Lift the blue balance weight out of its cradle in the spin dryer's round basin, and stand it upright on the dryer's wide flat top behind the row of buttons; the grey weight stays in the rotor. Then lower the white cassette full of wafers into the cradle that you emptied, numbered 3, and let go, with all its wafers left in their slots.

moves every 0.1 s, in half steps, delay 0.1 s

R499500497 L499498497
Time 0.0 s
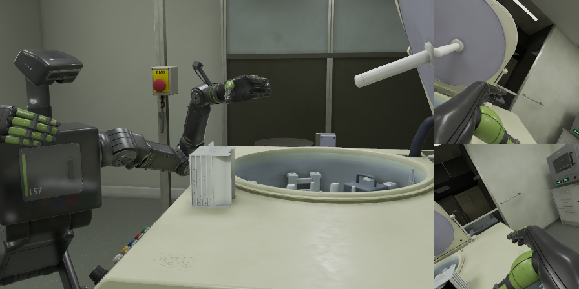C510 R408541518581538545554481418096t515488623i521606624m504606625r487607622l472604602e325591486 L520528604519518404410542490096t515512623i521394624m504394625r487393622l472396602e469595685

Le507506492
Le519518479
L499498496e526522470
Le526522468
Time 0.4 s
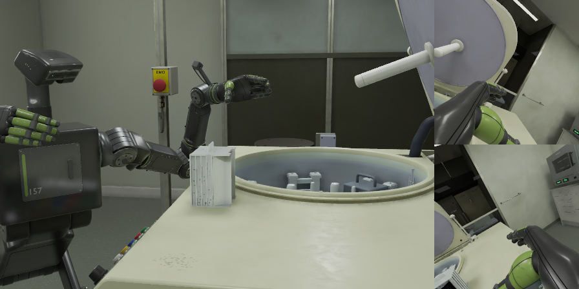C510 R407541518581538545554481418096t515488623i521606624m504606625r487607622l472604602e325591486 L520527605520518404410542489096t515512623i521394624m504394625r487393622l472396602e472597682

L503502497
R501500496
L501500496
hold
hold
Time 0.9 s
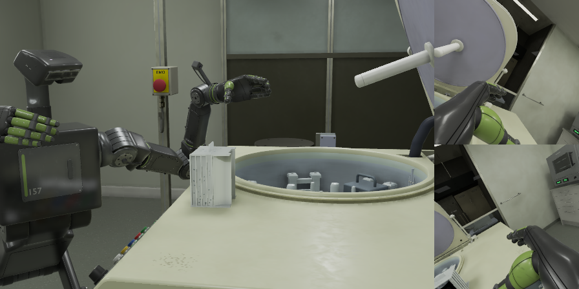C510 R407541518581538545554481418096t515488623i521606624m504606625r487607622l472604602e325591486 L520528604520518404410542489096t515512623i521394624m504394625r487393622l472396602e471598682

hold
R503490499e500490500 L501488498e500490500
R503474499e500474500 L501472498e500472500
R499458496e500458500 L501458498e503460499
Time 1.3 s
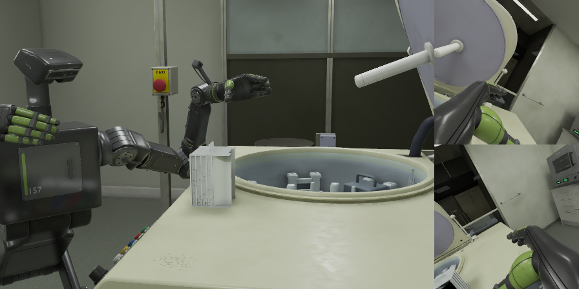C510 R408538518581538545554481418096t515488623i521606624m504606625r487607622l472604602e325588486 L521525604519518404410541489096t515512623i521394624m504394625r487393622l472396602e472595682

R497450497e503452499 L499450497e505454497
R497450497e503450499 L497448497e505452497
R499456497e500456500 L497454497e500456500
R499470497e497470503 L499470497e492466504
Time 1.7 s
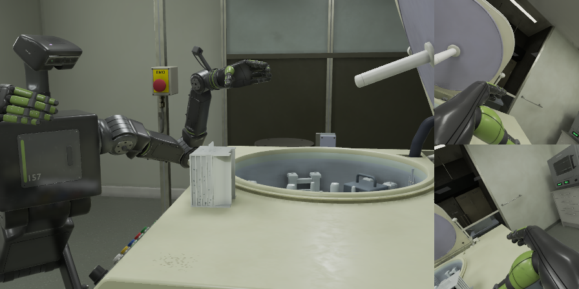C510 R408528518581538545554481418096t515488623i521606624m504606625r487607622l472604602e326578485 L521514604519518404410541489096t515512623i521394624m504394625r487393622l472396602e473585682

Re497486503 L499486497e491484503
hold
L498498499
hold
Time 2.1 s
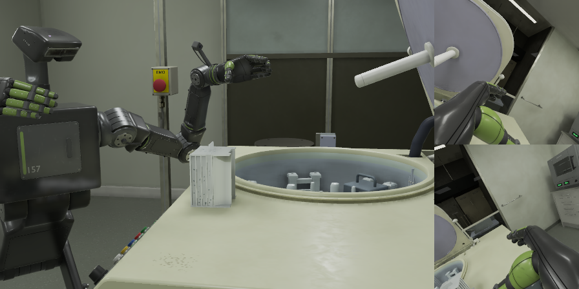C510 R408527518581538545554481418096t515488623i521606624m504606625r487607622l472604602e325577486 L521513604520518404410541489096t515512623i521394624m504394625r487393622l472396602e471583682

hold
L502498494511492505500t500495501i500505501m500506500r500506500l500504502
L504498493521484513500t500489501i500512501m500512500r500512500l500509505
R499498497 L507498492524480516500t500488501i500514501m500512500r500512500l500508504
L509500492525478514500t500487500i500512500m500512500r500512500l500506503
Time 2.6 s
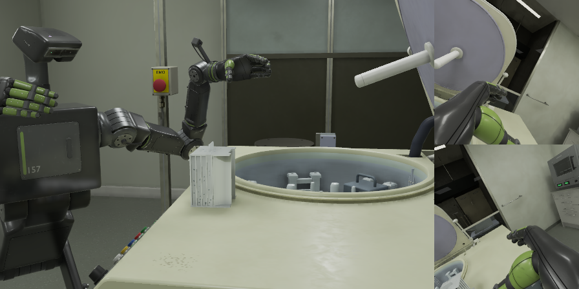C510 R408526518581538545554481418096t515488623i521606624m504606625r487607622l472604602e325576486 L522514604525528408408537486087t515504624i521403626m504402625r487402622l472401605e476576681

L509500490527478515500t500488500i500511500m500512500r500512500l501508503
L509500490526478516500t500488500i500511500m500512500r500512500l501508503
L509500490526478516500t500487500i500511500m500512500r500512500l500510502
L509498490527478515500t500494500i500501500m500501500r500505500l500508500
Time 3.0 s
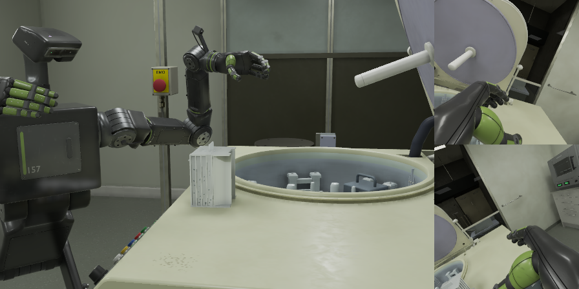C510 R408526518581538545554481418096t515488623i521606624m504606625r487607622l472604602e325576486 L525515603535548420407529477058t515490624i521418626m504417625r488416622l473411609e484563676

L507498490527478515500t501481497i500508499m500504499r500505500l500508500
L508500488526478516500t500498500i500503500m500504500l500503499
L510502488526478516500t501488498i500510499m500507499l500503500
L510502488525478514500t499506501i500499500m500502500
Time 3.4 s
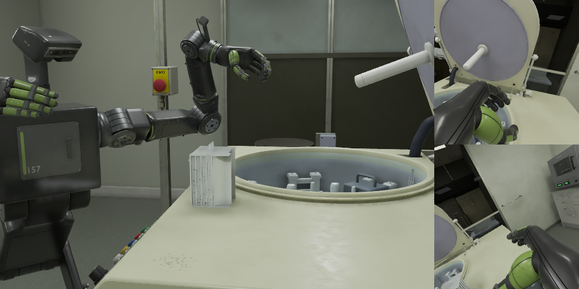C510 R408526518581538545554481418096t515488623i521606624m504606625r487607622l472604602e325576486 L527516602540567437409523467039t516478624i521424625m504422625r488422622l473420609e491551666

L507502490520484510500e511462472
L505502491512490508500e500470494
L501500496509494505500i500499500e493470502
L501502496511494505500
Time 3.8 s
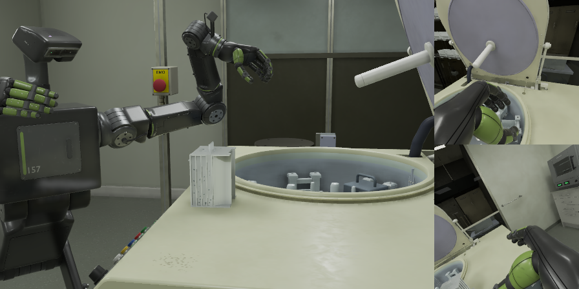C510 R408526518581538545554481418096t515488623i521606624m504606625r487607622l472604602e325576486 L529517600541577451411521459043t515482624i521424625m504423625r488423622l473421609e493544663

L503504497511492505500e492472504
L507512498512490508500e484462512
L510520501517484512500e482454509
L515542511522480515500e485466508
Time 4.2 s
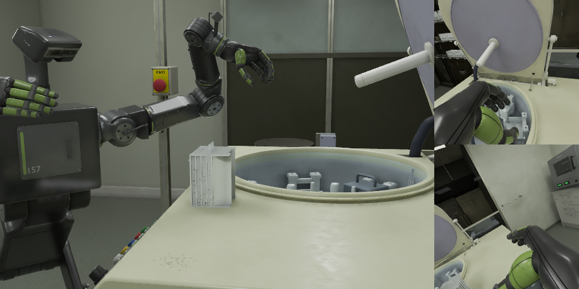C510 R408526518581538545554481418096t515488623i521606624m504606625r487607622l472604602e325576486 L531520601539585464414520453043t515482624i521424625m504423625r488423622l473421609e490536664

L520564523521482513500e490494514
L519570527516488509500e494520519
L513560525509494505500e499534516
L510550522505496504500e500536515
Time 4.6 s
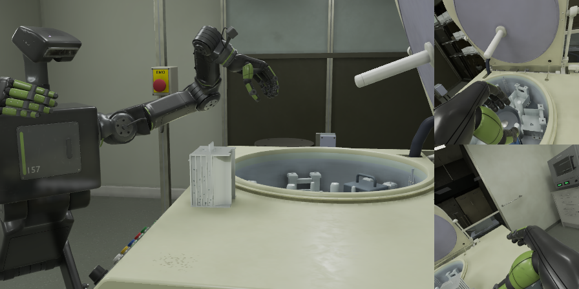C510 R408526518581538545554481418096t515488623i521606624m504606625r487607622l472604602e325576486 L535533607536591478417520447044t515482624i521424625m504423625r488423622l473421609e488539668

L507546519e498536514
L505544516504498501500e498536514
L505538512506498502500e493520517
L506536514
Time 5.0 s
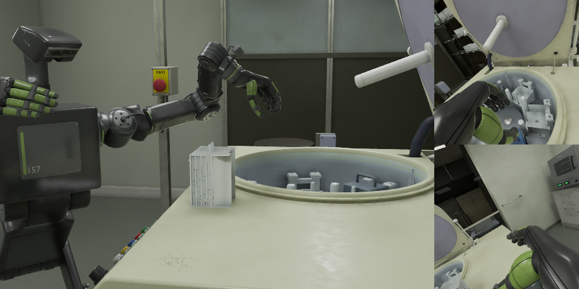C510 R408526518581538545554481418096t515488623i521606624m504606625r487607622l472604602e325576486 L537543612535592481418519446044t515482624i521424625m504423625r488423622l473421609e488545671

L505536518504498501500
L504536520503496503500
L509554524503496503500
L515578534505496504500
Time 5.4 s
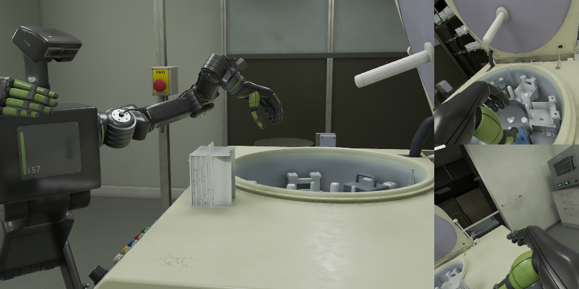C510 R408526518581538545554481418096t515488623i521606624m504606625r487607622l472604602e325576486 L539553616534593484419520444044t515482624i521424625m504423625r488423622l473421609e480541678

L517592541507494504500
L515594538505494504500
L513598533503496503500
L508598528504498501500
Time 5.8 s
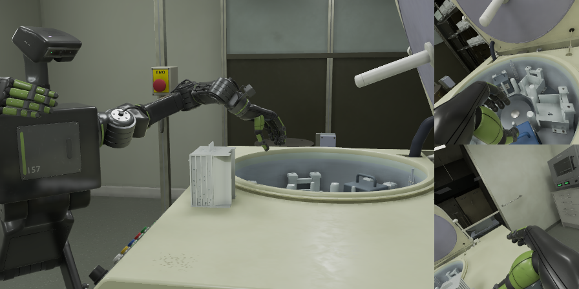C510 R408526518581538545554481418096t515488623i521606624m504606625r487607622l472604602e325576486 L543573625532594489421520442044t515482624i521424625m504423625r488423622l473421609e473537684

L506596523504498501500
L504594516
L501578511
L500554506
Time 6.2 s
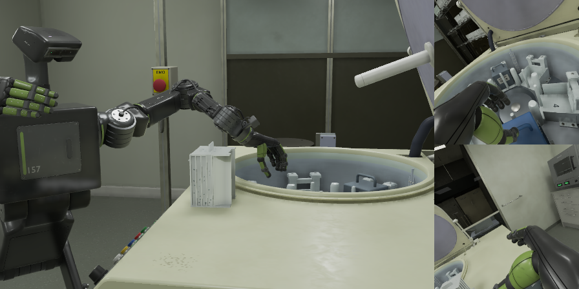C510 R408526518581538545554481418096t515488623i521606624m504606625r487607622l472604602e325576486 L545595629531595491421520442044t515482624i521424625m504423625r488423622l473421609e473537683

L499528504
L500508500
hold
L498498499
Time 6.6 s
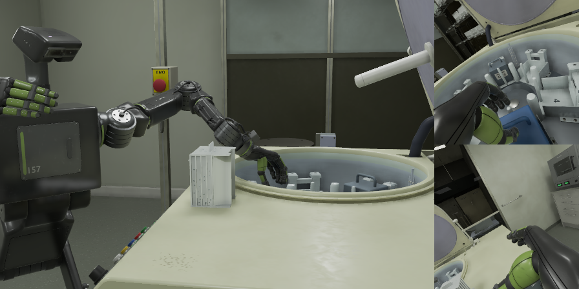C510 R408526518581538545554481418096t515488623i521606624m504606625r487607622l472604602e325576486 L545600630531595491421520442044t515482624i521424625m504423625r488423622l473421609e474537683

Lt500498500i500502500m500502500r500502500l500502500
L498510506500498500500t500495500i500504500m500509500r500505500l500505500
L498528514498496499500i500504500m500504500r500505500
L496540513498496499500t500496500i500504500m500504500r500505500l500505500
L496542511500496500500t500496500i500504500m500504500r500505500l500505500
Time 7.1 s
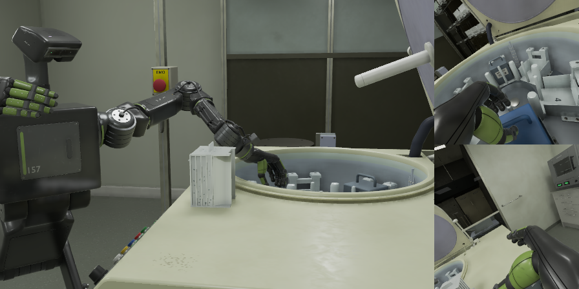C510 R408526518581538545554481418096t515488623i521606624m504606625r487607622l472604602e325576486 L545606632531594491422520440034t515478624i521428625m504429625r488428622l473426609e475537682

L496540505i500504500r500505500l500505500
L497534501t500496500i500504500m500504500r500505500l500505500
L498520499t500496500i500504500m500504500r500505500l500505500
L499506497t500496500i500504500m500504500r500505500l500505500
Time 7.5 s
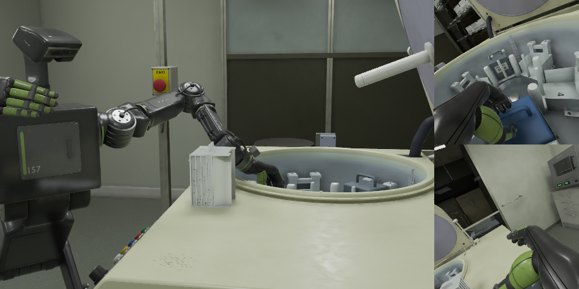C510 R408526518581538545554481418096t515488623i521606624m504606625r487607622l472604602e325576486 L545613633531595491423520440026t515474624i521432625m504433625r488433622l472431609e477539681

Lt500496500i500504500m500504500r500505500l500505500
Lt500496500i500504500m500504500r500505500l500505500
Lt500496500i500504500m500504500r500505500l500505500
Lt500496500i500504500m500504500r500505500l500505500
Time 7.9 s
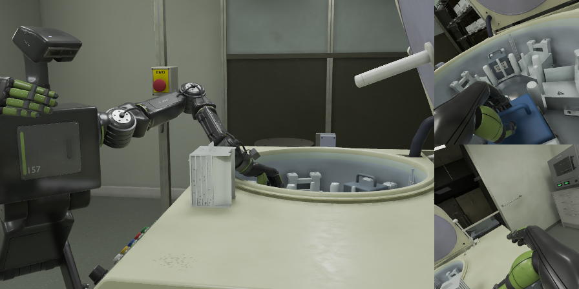C510 R408526518581538545554481418096t515488623i521606624m504606625r487607622l472604602e325576486 L545614633531595491423520440017t515469624i521437625m504438625r488439622l472438609e477539681

Lt500496500i500504500m500504500r500505500l500505500
Lt500496500i500504500m500504500r500505500l500505500
Lt500496500i500504500m500504500r500505500l500501500
Lt500495500i500504500m500505500r500504500
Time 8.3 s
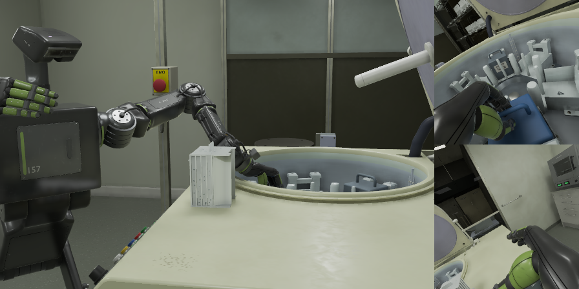C510 R408526518581538545554481418096t515488623i521606624m504606625r487607622l472604602e325576486 L545614633531595491423520440007t515465624i521442625m504443625r488445622l472443610e477539681

Lt500495500i500505500m500505500
Lt500495500i500505500m500504500
Lt500495500i500505500
L496496499t500494497i500503498m500501499r500503500l501501500
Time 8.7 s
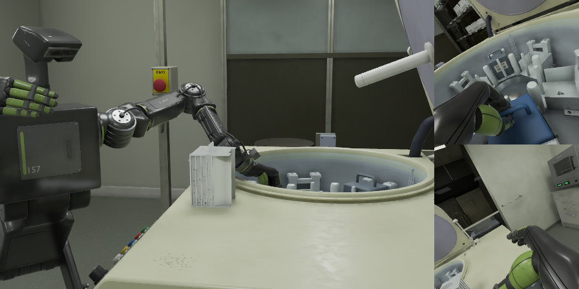C510 R408526518581538545554481418096t515488623i521606624m504606625r487607622l472604602e325576486 L545614633531595491423520440000t515459624i521446626m504449625r488449622l472442609e477539681

Lt502482491i499510495m500504497l501502500
Lt504472485i499515492m501506496l501502499
Lt504473486i499515493l501503499
L499494497t504473485i498516492m501506497
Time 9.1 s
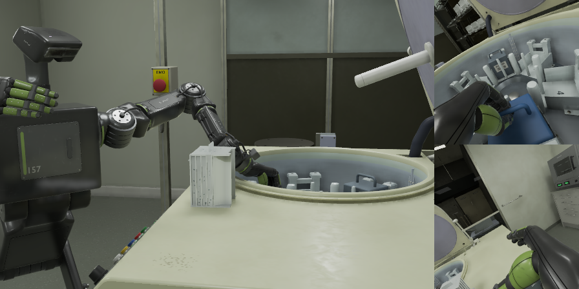C510 R408526518581538545554481418096t515488623i521606624m504606625r487607622l472604602e325576486 L545614633531595491423520440000t515455622i523448625m504450623r487451622l472443609e477539681

L499488497t504470482i496518491m500507496r500502499
L498470499t504469481i495518490
L498448499i495519490m500508496l501503499
L498426499t506468480i497521489l502503499
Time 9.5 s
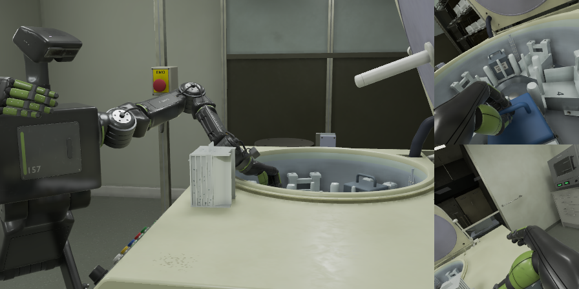C510 R408526518581538545554481418096t515488623i521606624m504606625r487607622l472604602e325576486 L545610633531595491423520440000t515453621i522447625m504451623r487451622l471444609e475538682

L498410499i497520490r500501500l503502499
L498406499e473490519
L499408497i497521489
L500408500l502501500
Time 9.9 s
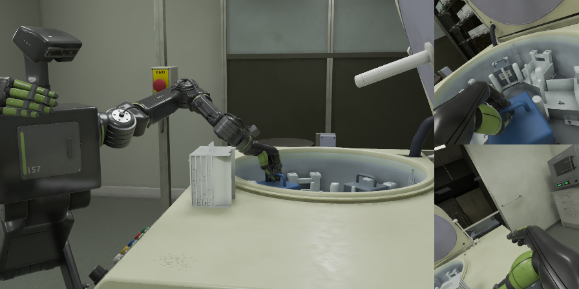C510 R408526518581538545554481418096t515488623i521606624m504606625r487607622l472604602e325576486 L544592633531595491423520440000t515452621i523447625m505452623r487452622l472444609e470535685

L500408500
L500408500
L499408496
L500408492501502498500
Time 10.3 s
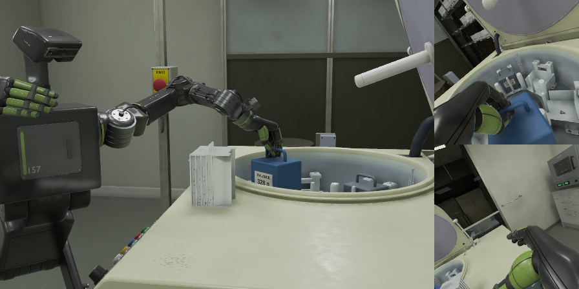C510 R408526518581538545554481418096t515488623i521606624m504606625r487607622l472604602e325576486 L544573633531595491423520439000t515452621i522447625m505452623r487452622l471444609e468534686

L505412485501506498500
L509416469500510500500
L513426450500514500500
L519444424501522498500e558518455
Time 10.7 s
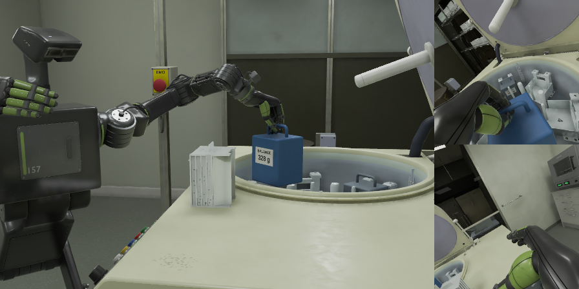C510 R408526518581538545554481418096t515488623i521606624m504606625r487607622l472604602e325576486 L546554628530595490420520444000t515452621i522447625m505452623r487452622l471444609e475535681

L524462409499526497500e563524446
L525480412499526497500e556528446
L522492421498524499500e536508459
L522494421498524499500e513460466
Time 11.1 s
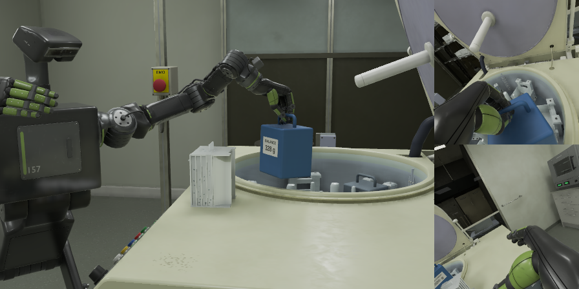C510 R408527518581538545554481418096t515488623i521606624m504606625r487607622l472604602e325576486 L552549607527595484410519462000t515452621i522447625m505452623r487452622l471444609e487539670

L521490410497528497500
L515490398497532497500
L507492395497536497500
L497492403497538497500
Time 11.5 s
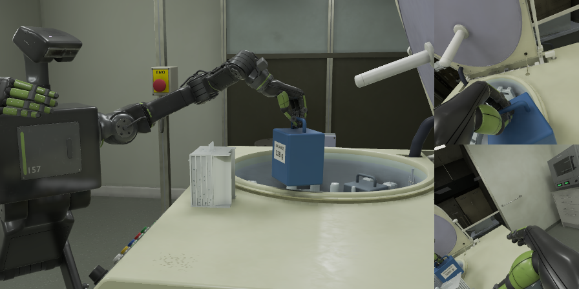C510 R408526518581538545554481418096t515488623i521606624m504606625r487607622l472604602e325576486 L556549589523595479404520481000t515452621i522447625m505452623r487452622l472444609e488526661

R497498501 L487492408497538497500
L474492415497538497500
L465492418496538499500
L454494419496538499500
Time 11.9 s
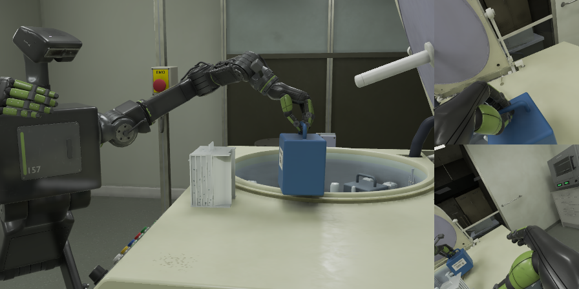C510 R408526518581538545554481418096t515488623i521606624m504606625r487607622l472604602e325576486 L552550566516595472403520512000t515452621i522447625m505452623r487452622l472444609e490521653

L443494420496538499500
L432494422498536499500
L420494427498532499500
L409494434498526499500
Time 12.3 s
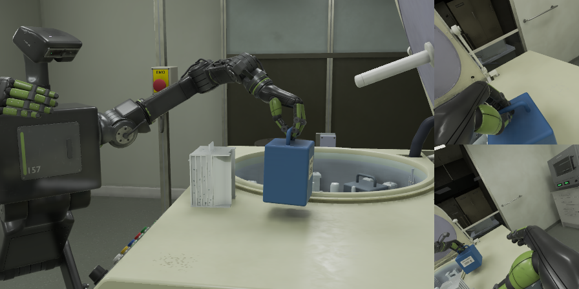C510 R408526518581538545554481418096t515488623i521606624m504606625r487607622l472604602e325576486 L541551551509595469408520535000t515452621i522447625m505452623r487452622l472444609e490518647

L404496443498520499500
L402496451498516499500
L400496452498514499500
L399498454500514500500
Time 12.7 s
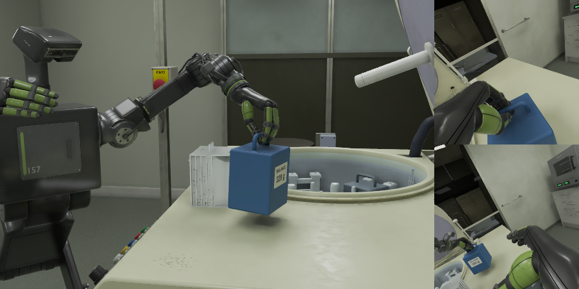C510 R408526518581538545554481418096t515488623i521606624m504606625r487607622l472604602e325576486 L517551537504594467415521549000t515452621i522447625m505452623r487452622l472444609e488512642

L402498453500514500500
L410500458500514500500
L419502463500512500500e492480466
L443512476499508502500e498492472
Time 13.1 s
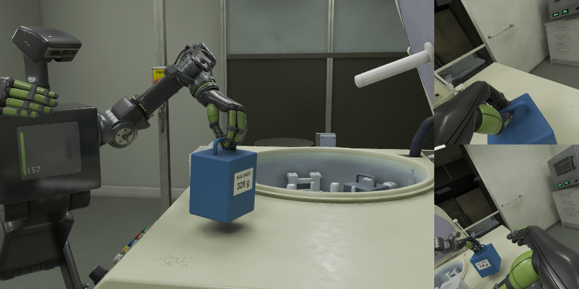C510 R408526518581538545554481418096t515488623i521606624m504606625r487607622l472604602e325576486 L499552528502595467420521556000t515452621i522447625m505452623r487452622l472444609e485505634

L472526489
L492528500500502500500
L497520501
L499514502
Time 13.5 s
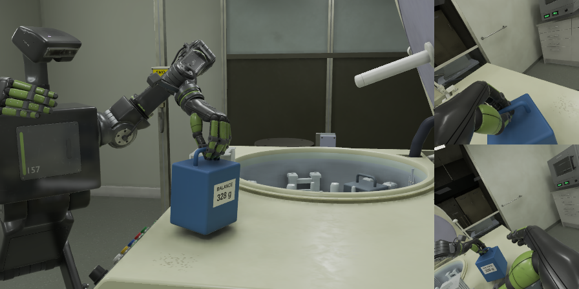C510 R408526518581538545554481418096t515488623i521606624m504606625r487607622l472604602e325576486 L494559525500595467422521559000t515452621i522447625m505452623r487452622l472444609e485506631

L499512504
L497506503
hold
hold
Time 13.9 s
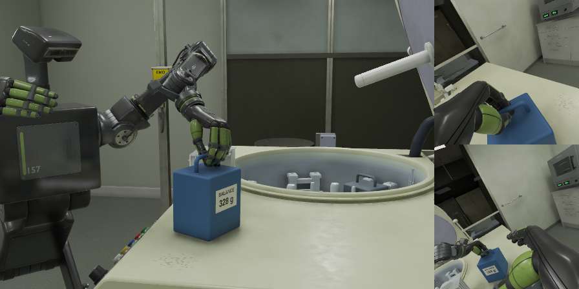C510 R408526518581538545554481418096t515488623i521606624m504606625r487607622l472604602e325576486 L494561525500595467422521559000t515452621i522447625m505452623r487452622l472444609e486506631

hold
hold
L499496502
hold
L499496504
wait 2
L499498502
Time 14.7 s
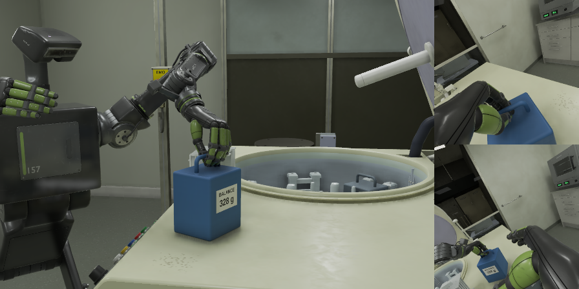C510 R408526518581538545554481418096t515488623i521606624m504606625r487607622l472604602e325576486 L494561525500595467422521559000t515452621i522447625m505452623r487452622l472444609e486506631

hold
L499500502
L497502501
hold
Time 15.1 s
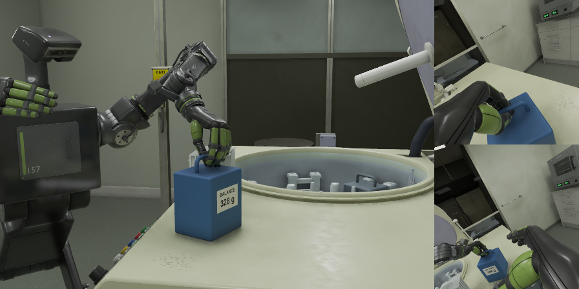C510 R408526518581538545554481418096t515488623i521606624m504606625r487607622l472604602e325576486 L494561525501594467422521559000t515452621i522447625m505452623r487452622l472444609e486506631

L499502502
L499502502499500502500
Lr500499500l501501500
hold
L499504502t504476486i497517492m500505497
L499502502t501492496i499506498m500502499r500500501
Lt500501500i499499500m500499500r500499501l500499500
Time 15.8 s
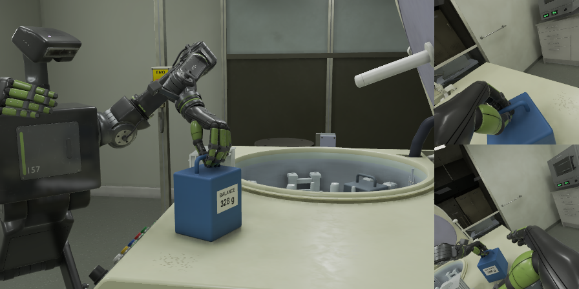C510 R408526518581538545554481418096t515488623i521606624m504606625r487607622l472604602e325576486 L494561525500594467422521559000t516452621i525447625m504452623r488453621l472444609e486506631

L497500501t499503500i498496500m500496500r500496501l499498500
Lt499505500i499495500m500495500r500495500l500496500
L499498502t499519502i500486500m500482501r499476500l501484500
L499496502t499521503i500486501m500485502r499474501l501484500
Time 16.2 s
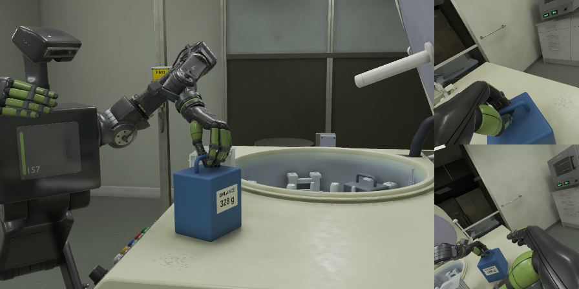C510 R408526518581538545554481418096t515488623i521606624m504606625r487607622l472604602e325576486 L494561525500595467422520559000t516455621i523442625m504448623r488450621l472441609e486507631

L499488502t500518502i499489500m500484501r501482499
L497480501t500509501i498495500m500492501r501493500
L497470501r501500500
L497460501t500502501r500500501
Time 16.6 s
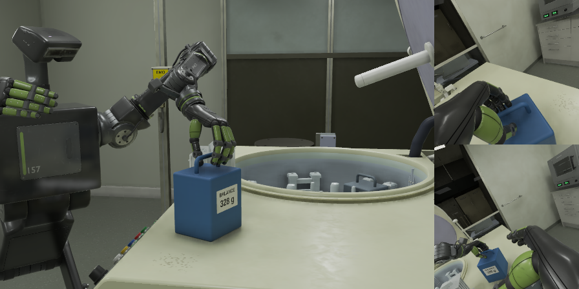C510 R408526518581538545554481418096t515488623i521606624m504606625r487607622l472604602e325576486 L494559525500594467422520559031t515476624i522429625m504430625r488427621l472427609e485506632

L497452501t500501500
L499446502t500501500
L499450502
L499460502
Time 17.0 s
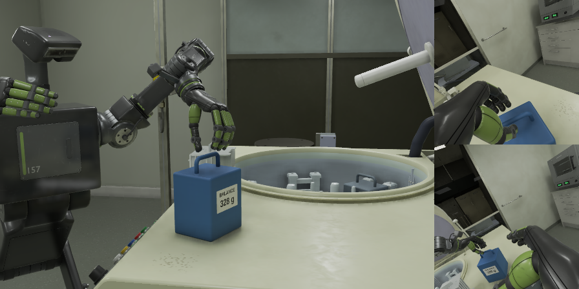C510 R408526518581538545554481418096t515488623i521606624m504606625r487607622l472604602e325576486 L494549525500594467422520559033t515477624i521429625m504429625r488428622l472427609e483503633

L497478501
L497492501
hold
L499498502
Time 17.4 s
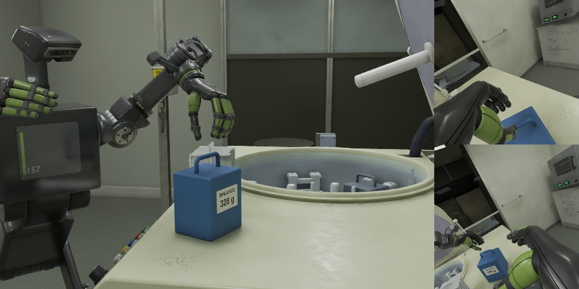C510 R408526518581538545554481418096t515488623i521606624m504606625r487607622l472604602e325576486 L494545525500595467422520559034t515478624i521429625m504429625r488428622l472427609e482503633

hold
Lt500504501i500495502m500497501r500502500
Lt500514502i501484502m500489502r500514493l501505499
Lt500526501i502473501m501477502r501529475l504521490
Lt500529498i502473498m502470500r502530455l507535469
Lt500522497i502481497m502475498r502517458l505528459
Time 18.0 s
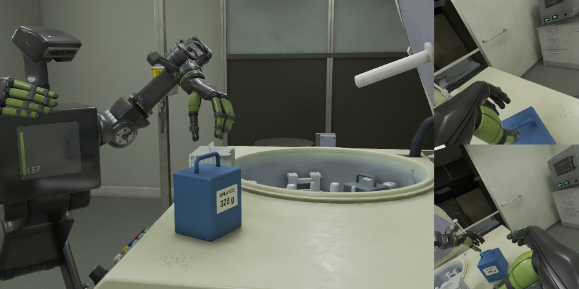C510 R408526518581538545554481418096t515488623i521606624m504606625r487607622l472604602e325576486 L494545525500594467422520559071t515496626i522407628m505413628r489450606l475441604e483503633

Lr501505473l502512463
Ll500501479
Lr500500494
Li500499500r500499495l500500497
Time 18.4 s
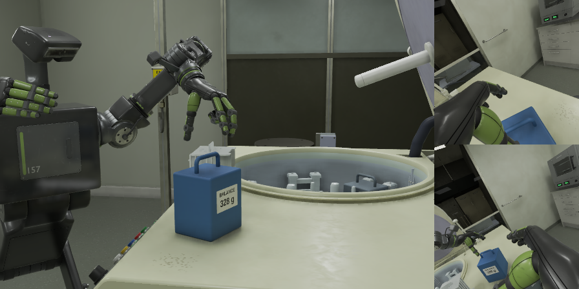C510 R408526518581538545554481418096t515488623i521606624m504606625r487607622l472604602e325576486 L494545525500594467422520559096t515512623i524395624m506394625r490461570l478461562e483503633

Lr500500498
Lr500500499
hold
Lt500498501i500501501m500501500r500499499
L498498512500496500500t500482502i500512501m500512500
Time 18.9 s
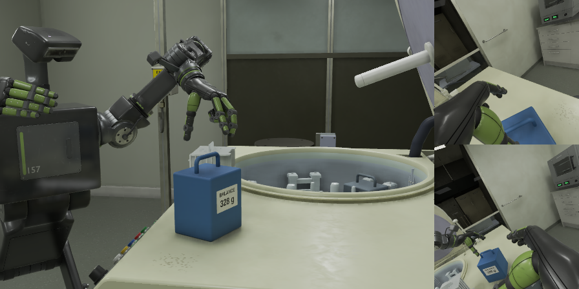C510 R408526518581538545554481418096t515488623i521606624m504606625r487607622l472604602e325576486 L494545525500594467422520559096t515512623i524394624m506394625r490460567l478461560e483503633

L499500531500490500500t500483502i500513501
L501500552499484502500i500513500m500512500
L500500567501478503500t500492499i500512500m500512500
L501502578503476503500t500490499i500512500m500512500
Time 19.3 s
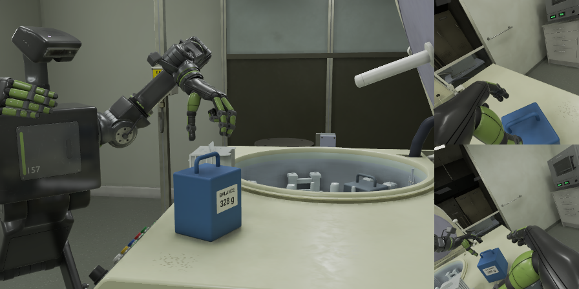C510 R408526518581538545554481418096t515488623i521606624m504606625r487607622l472604602e325576486 L494545533502594467416520551073t515495625i524409625m506407625r490460566l478461560e481503641

L501502580503474503500t500494500i500511500m500512500
L500504582503472505500t500495500i500505500m500505500
L500504582503472503500t500496500i500503500m500505500
L502504582503474503500t501494500i500502500m500502500l501500499
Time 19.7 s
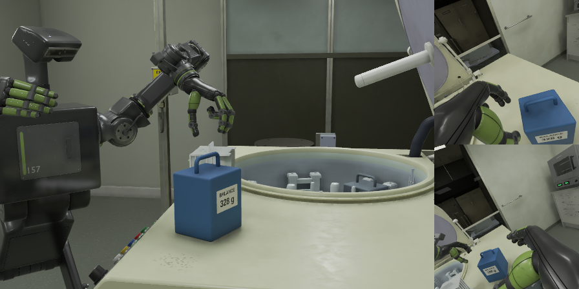C510 R408526518581538545554481418096t515488623i521606624m504606625r487607622l472604602e325576486 L495546551506595469407517533053t515488624i524420625m506419625r490460566l478461560e480507653

L502504580503474503500t501482497i499509499m500509498r500500497l501499498e500532548
L502508580503476503500t501494499i500504499m500504499r500500499l500500499
L502512580503480503500t500504500i500498500m500499500r500500501l500500501
L502516576503486503500m500496501
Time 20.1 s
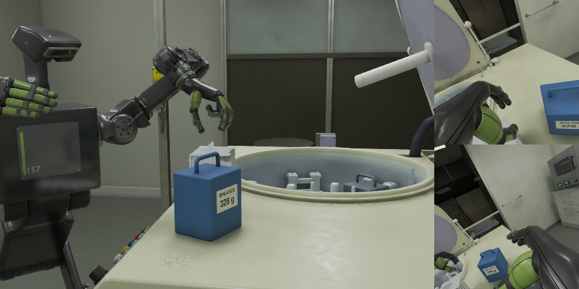C510 R408526518581538545554481418096t515488623i521606624m504606625r487607622l472604602e325576486 L496548569510595471402515515035t516476623i523427625m506425624r490460565l479461558e480517664

L500518567504492501500r500500501
L501518552
L501514538502498501500
L500508521
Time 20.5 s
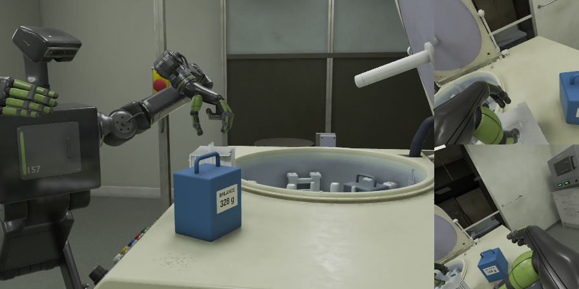C510 R408526518581538545554481418096t515488623i521606624m504606625r487607622l472604602e325576486 L497552584510595472401514509048t515485624i524422625m506422625r490460566l479461560e484533671

L500502508
hold
hold
hold
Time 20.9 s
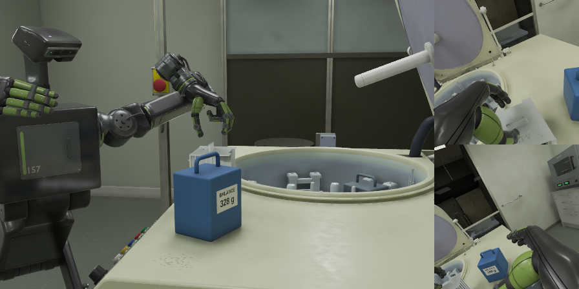C510 R408526518581538545554481418096t515488623i521606624m504606625r487607622l472604602e325576486 L497552585510596472401513509048t515485624i524422625m506422625r490460566l479461560e485535671

hold
L497510495501504498500t500493500i500507500m500507500
L495522490501508498500t500488500i500512500m500512500
L496526492500508500500t500488500i500512500m500512500
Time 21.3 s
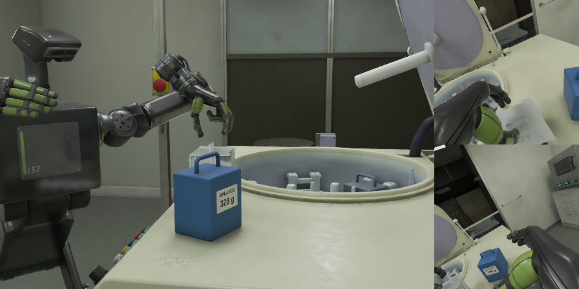C510 R408526518581538545554481418096t515488623i521606624m504606625r487607622l472604602e325576486 L497555584510596473402514512037t515480624i524427625m506427625r490460566l479461560e486538670

L497524495500506500500t500497500i500501500m500501500
L499520497t501485496i499507498m500507497r500500498l500500498
L498518499t500498500i500505500m500505500r499500500l501500500
L496514499i500504501m500504501r500500501
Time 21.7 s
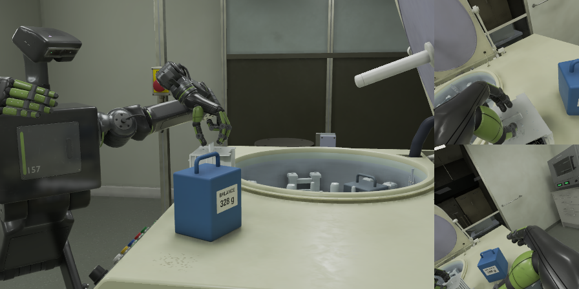C510 R408526518581538545554481418096t515488623i521606624m504606625r487607622l472604602e325576486 L497559584509596472402514514020t516469623i523434624m506434624r490460565l479461559e490547668

L496510499t499502502i501501501m500502502r500500501l500500501
L498504499t500499501i500504500m500504500
Lt500497501i500506500m500506500
Lt500496500m500506500
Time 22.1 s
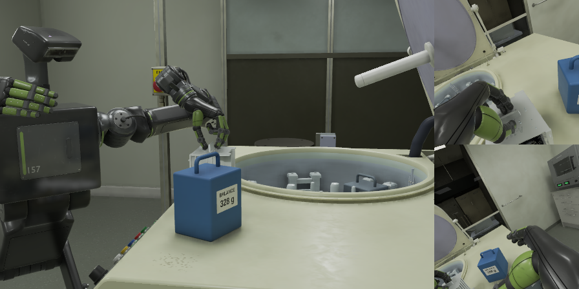C510 R408526518581538545554481418096t515488623i521606624m504606625r487607622l472604602e325576486 L496561584510596472402514514015t515469624i524438625m506439625r490460566l478461560e491549667

Lt499496500i500505500m500505500
Lt499495500i500506500m500506500
Lt499496500i500506500m500506500
Lt500496500i500506500
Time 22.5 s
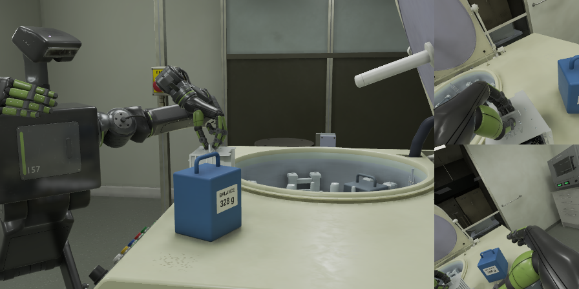C510 R408526518581538545554481418096t515488623i521606624m504606625r487607622l472604602e325576486 L497561584510596472402514514004t515464625i524445626m506446626r490460566l478461560e491549667

Lt501489496i499506497m499505497r500500499l501500499
Lt503473488i497513494m499512493r500500497l501500497
Lt506461477i495519489m498518488
Lt506461477r500500497l501500497
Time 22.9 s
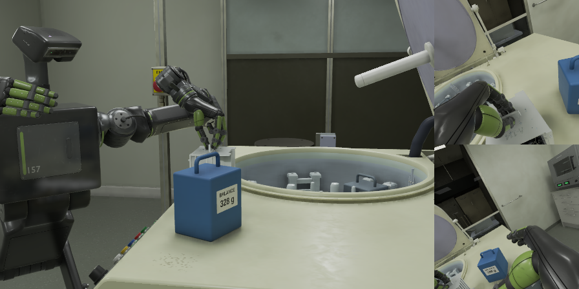C510 R408526518581538545554481418096t515488623i521606624m504606625r487607622l472604602e325576486 L497561584510596472402514514000t516461624i524448625m508447625r490460564l479461558e491549667

Lt505461477i494521489m497520488r500500497l501500497
L500496500r500500497
L499482502r500500497l500500498
L501464503t506464480i495519490m499519489r500500497l500500498
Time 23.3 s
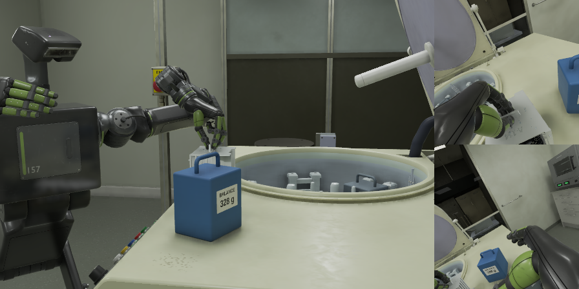C510 R408526518581538545554481418096t515488623i521606624m504606625r487607622l472604602e325576486 L497561583509596473402514514000t515461624i524448625m506447625r490460561l479461555e490546668

L503446505498498499500t506463479i495520490l500500498
L507438511500496500500t506461477m499520487r500499497l500499498
L521448525500490500500e485482514
L540466542498482499500i495521489l500499499e486506519
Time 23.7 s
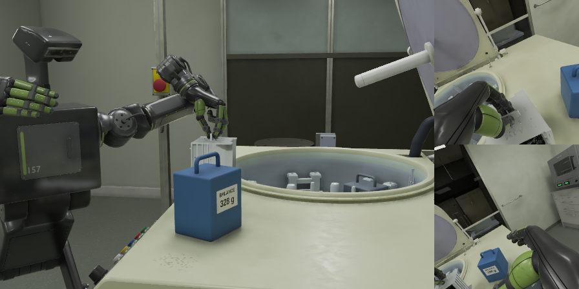C510 R408526518581538545554481418096t515488623i521606624m504606625r487607622l472604602e325576486 L498551585510596473402513512000t515461624i523447625m505448625r490460558l479460552e485537672

L558482556499476497500e475510534
L567492567501472498500r499499499l500499499e451488550
L567498573501470498500e445484548
L567498575501468498500e452488540
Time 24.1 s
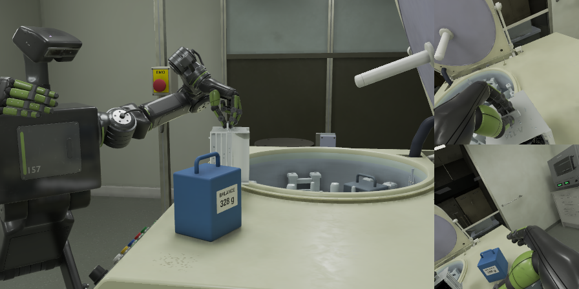C510 R408526518581538545554481418096t515488623i521606624m504606625r487607622l472604602e325576486 L514549601516596475401514491000t515461624i524448625m506447625r490459557l478459551e476536681

L567496573501468498500r500498499l500499500
L570496572501470498500
L571498570501470498500
L569500569503468499500
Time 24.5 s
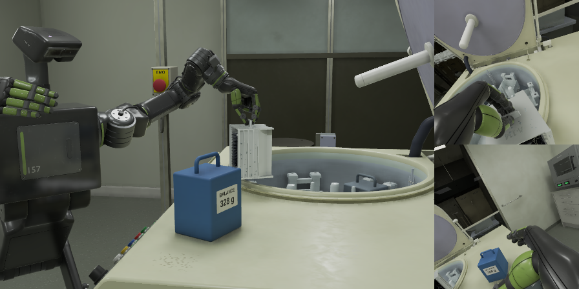C510 R408526518581538545554481418096t515488623i521606624m504606625r487607622l472604602e325576486 L529549617521595479406513468000t515461624i524448625m506447625r490457556l478458551e469535686

L565504566503470499500
L559514560501472498500
L545526545501478498500
L528538530501484498500
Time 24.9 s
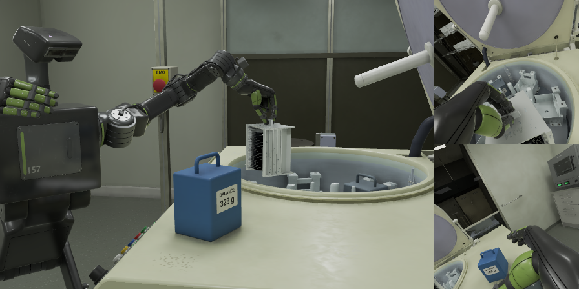C510 R408526518581538545554481418096t515488623i521606624m504606625r487607622l472604602e325576486 L541552630524595483414514451000t515461624i524448625m506447625r490457556l478458551e468534687

L514548515501490498500
L505554506501494498500
L499554502500494500500
L498550499500496500500
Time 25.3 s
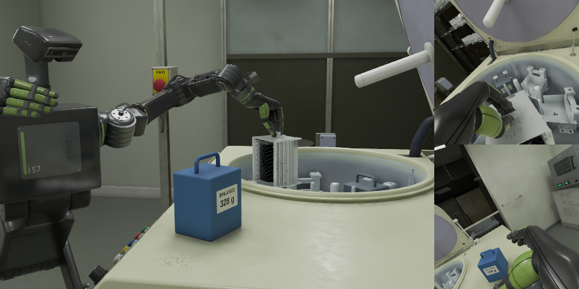C510 R408526518581538545554481418096t515488623i521606624m504606625r487607622l472604602e325576486 L545566633526595485418514445000t515461624i524448625m506447625r490457556l478458551e467535688

L496540499
L496526499
L496510499500498500500
hold
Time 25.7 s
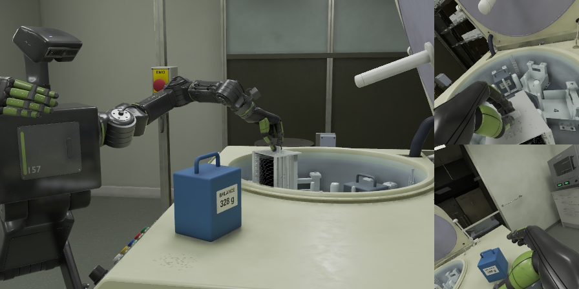C510 R408526518581538545554481418096t515488623i521606624m504606625r487607622l472604602e325576486 L545573633526595485418514444000t515461624i524448625m506447625r490457556l478458551e466535688

hold
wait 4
L497492497
hold
hold
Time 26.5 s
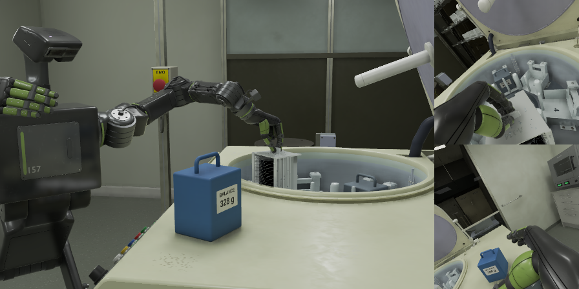C510 R408526518581538545554481418096t515488623i521606624m504606625r487607622l472604602e325576486 L545573633526595486418514444000t515461624i524448625m506447625r490457556l478458551e467535688

hold
L498508506500496500500
L498520508500492500500
L498532506t507461478i494522489m498521487
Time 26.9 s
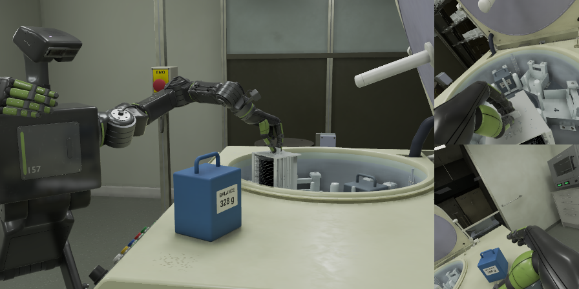C510 R408526518581538545554481418096t515488623i521606624m504606625r487607622l472604602e325576486 L545575634527595486420514442000t515461624i524448625m506447625r490457556l478458551e467535688

L497542503
L496550501500498500500
L496554499
L496556499
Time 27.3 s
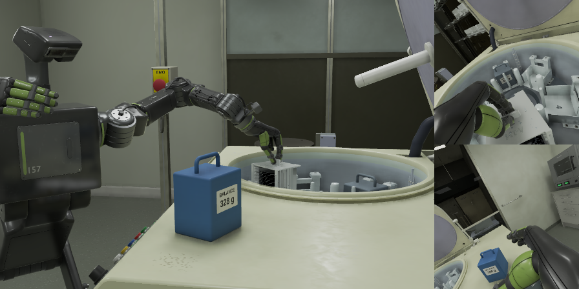C510 R408526518581538545554481418096t515488623i521606624m504606625r487607622l472604602e325576486 L545586635527595487421514440000t515461624i523448626m507448625r490457556l478458551e468536687

L498554499
L496548499
L496544499
L496542499
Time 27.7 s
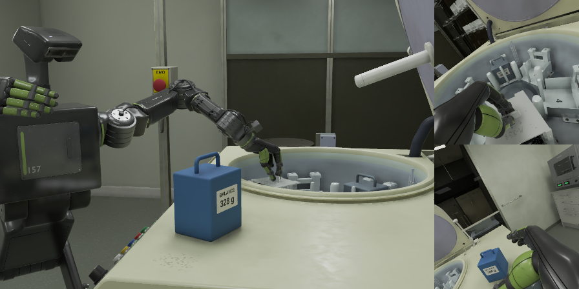C510 R408526518581538545554481418096t515488623i521606624m504606625r487607622l472604602e325576486 L545600635527595487421514440000t515461624i523448626m507448625r490457556l478458551e470537686

L496542499
L496542499
L496540499
L498530499
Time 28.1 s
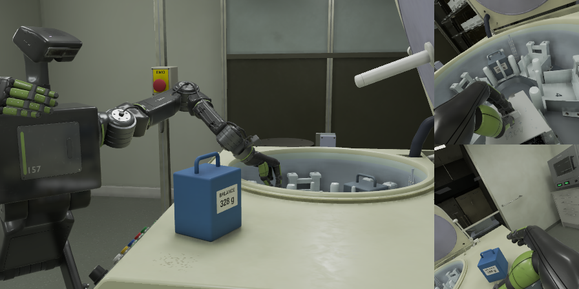C510 R408526518581538545554481418096t515488623i521606624m504606625r487607622l472604602e325576486 L545609634527595487421514441000t515461624i523448626m507448625r490457556l478458551e473539684

L497520501
L496510501
L496508499
L499506497
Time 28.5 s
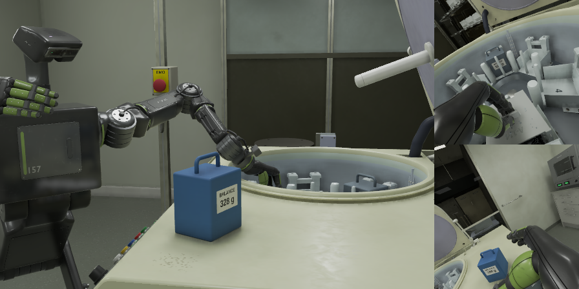C510 R408526518581538545554481418096t515488623i521606624m504606625r487607622l472604602e325576486 L545614635527595487421514441000t515461624i523448626m507448625r490457556l478458551e475540683

L498506499
hold
hold
hold
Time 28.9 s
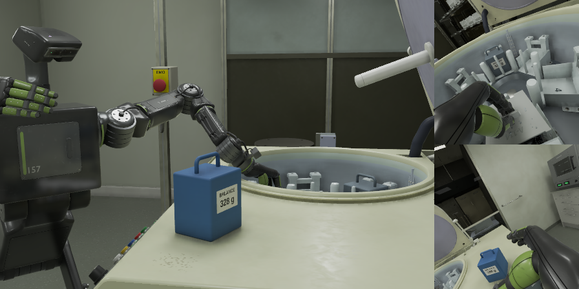C510 R408526518581538545554481418096t515488623i521606624m504606625r487607622l472604602e325576486 L545616634527595487421514441000t515461624i523448626m507448625r490457556l478458551e475540683

L498502499t505469485i496516492m498515490
Lt501489496i499506498m499506497
Lt500501500i498499500m500499500
L499500497t499502499i496496500m501496500
L498498499t500504500i499495500m501495500
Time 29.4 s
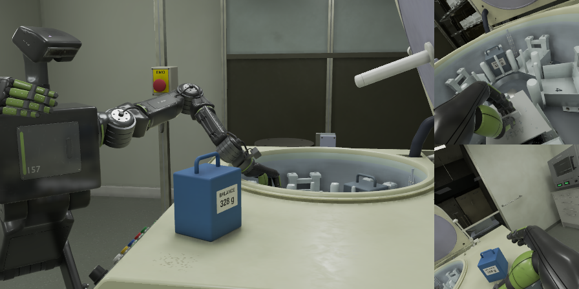C510 R408526518581538545554481418096t515488623i521606624m504606625r487607622l472604602e325576486 L545616635527595487421514440003t516464624i524446626m507447625r490457556l478458551e475540683

L498492499t499516500i501480500m500482500r500502504l501502502
L498478499t499519500i499482500m500482500l500501503
L499462497t499512500i499488499m499487500r500502507l501502506e486496512
L499438497t500502500r500500504l500500504e481496513
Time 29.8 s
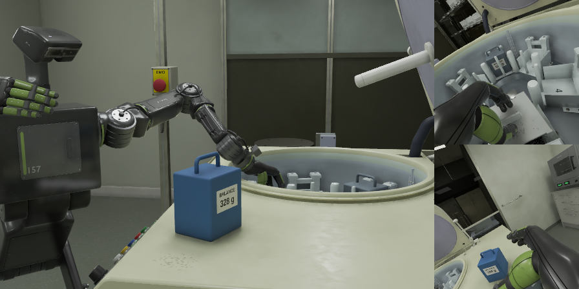C510 R408526518581538545554481418096t515488623i521606624m504606625r487607622l472604602e325576486 L545611635527595487421514441037t515480624i523428625m507429625r490459560l478460554e473539684

L501418498r500500504l500501502
L501404498r500500502l500500502
L501396498r500500502
L501392498r500500502
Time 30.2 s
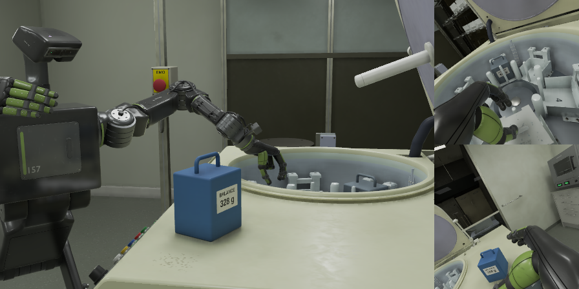C510 R408526518581538545554481418096t515488623i521606624m504606625r487607622l472604602e325576486 L545592634527595487421514440034t515478624i523429625m506428625r490459564l478460558e469537687

L500394500l501500501
L500406500r500501501
L501424498l500500501
L501458498l500501501
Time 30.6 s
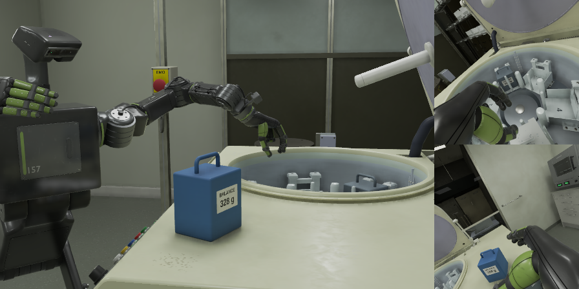C510 R408526518581538545554481418096t515488623i521606624m504606625r487607622l472604602e325576486 L545572635527595487421514440034t515478624i523429625m506428625r490460566l479460559e467535687

L499486497
hold
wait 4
L501500498
hold
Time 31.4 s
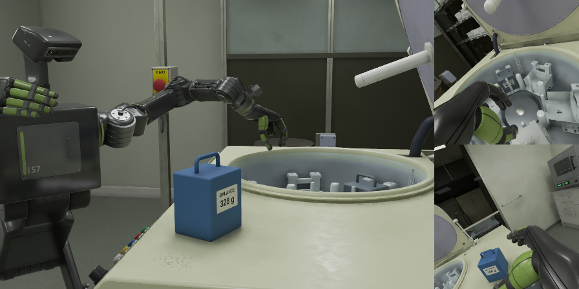C510 R408526518581538545554481418096t515488623i521606624m504606625r487607622l472604602e325576486 L545570634527595487421514440034t515478624i523429625m506428625r490460566l479461560e467535687

L499498497
hold
hold
hold
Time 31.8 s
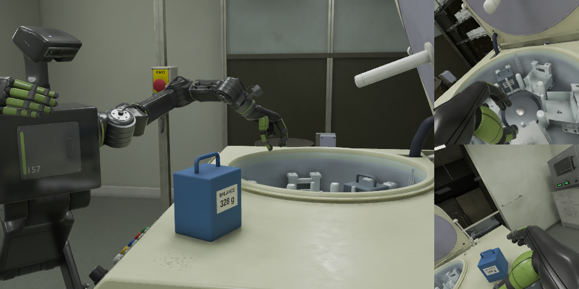C510 R408526518581538545554481418096t515488623i521606624m504606625r487607622l472604602e325576486 L545570634527595487421514440034t515478624i523429625m506428625r490460566l479461560e467535687

hold
hold
hold
hold
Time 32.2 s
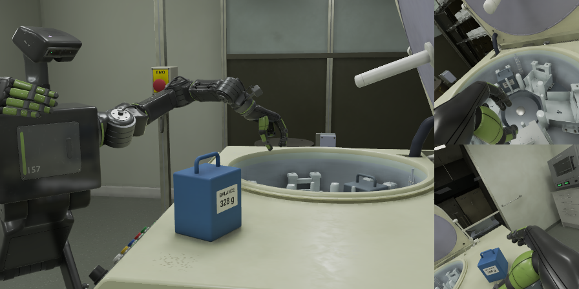C510 R408526518581538545554481418096t515488623i521606624m504606625r487607622l472604602e325576486 L545571634527595487421514440034t515478624i523429625m506428625r490460566l479461560e467535687

hold
hold
hold
hold
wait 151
done
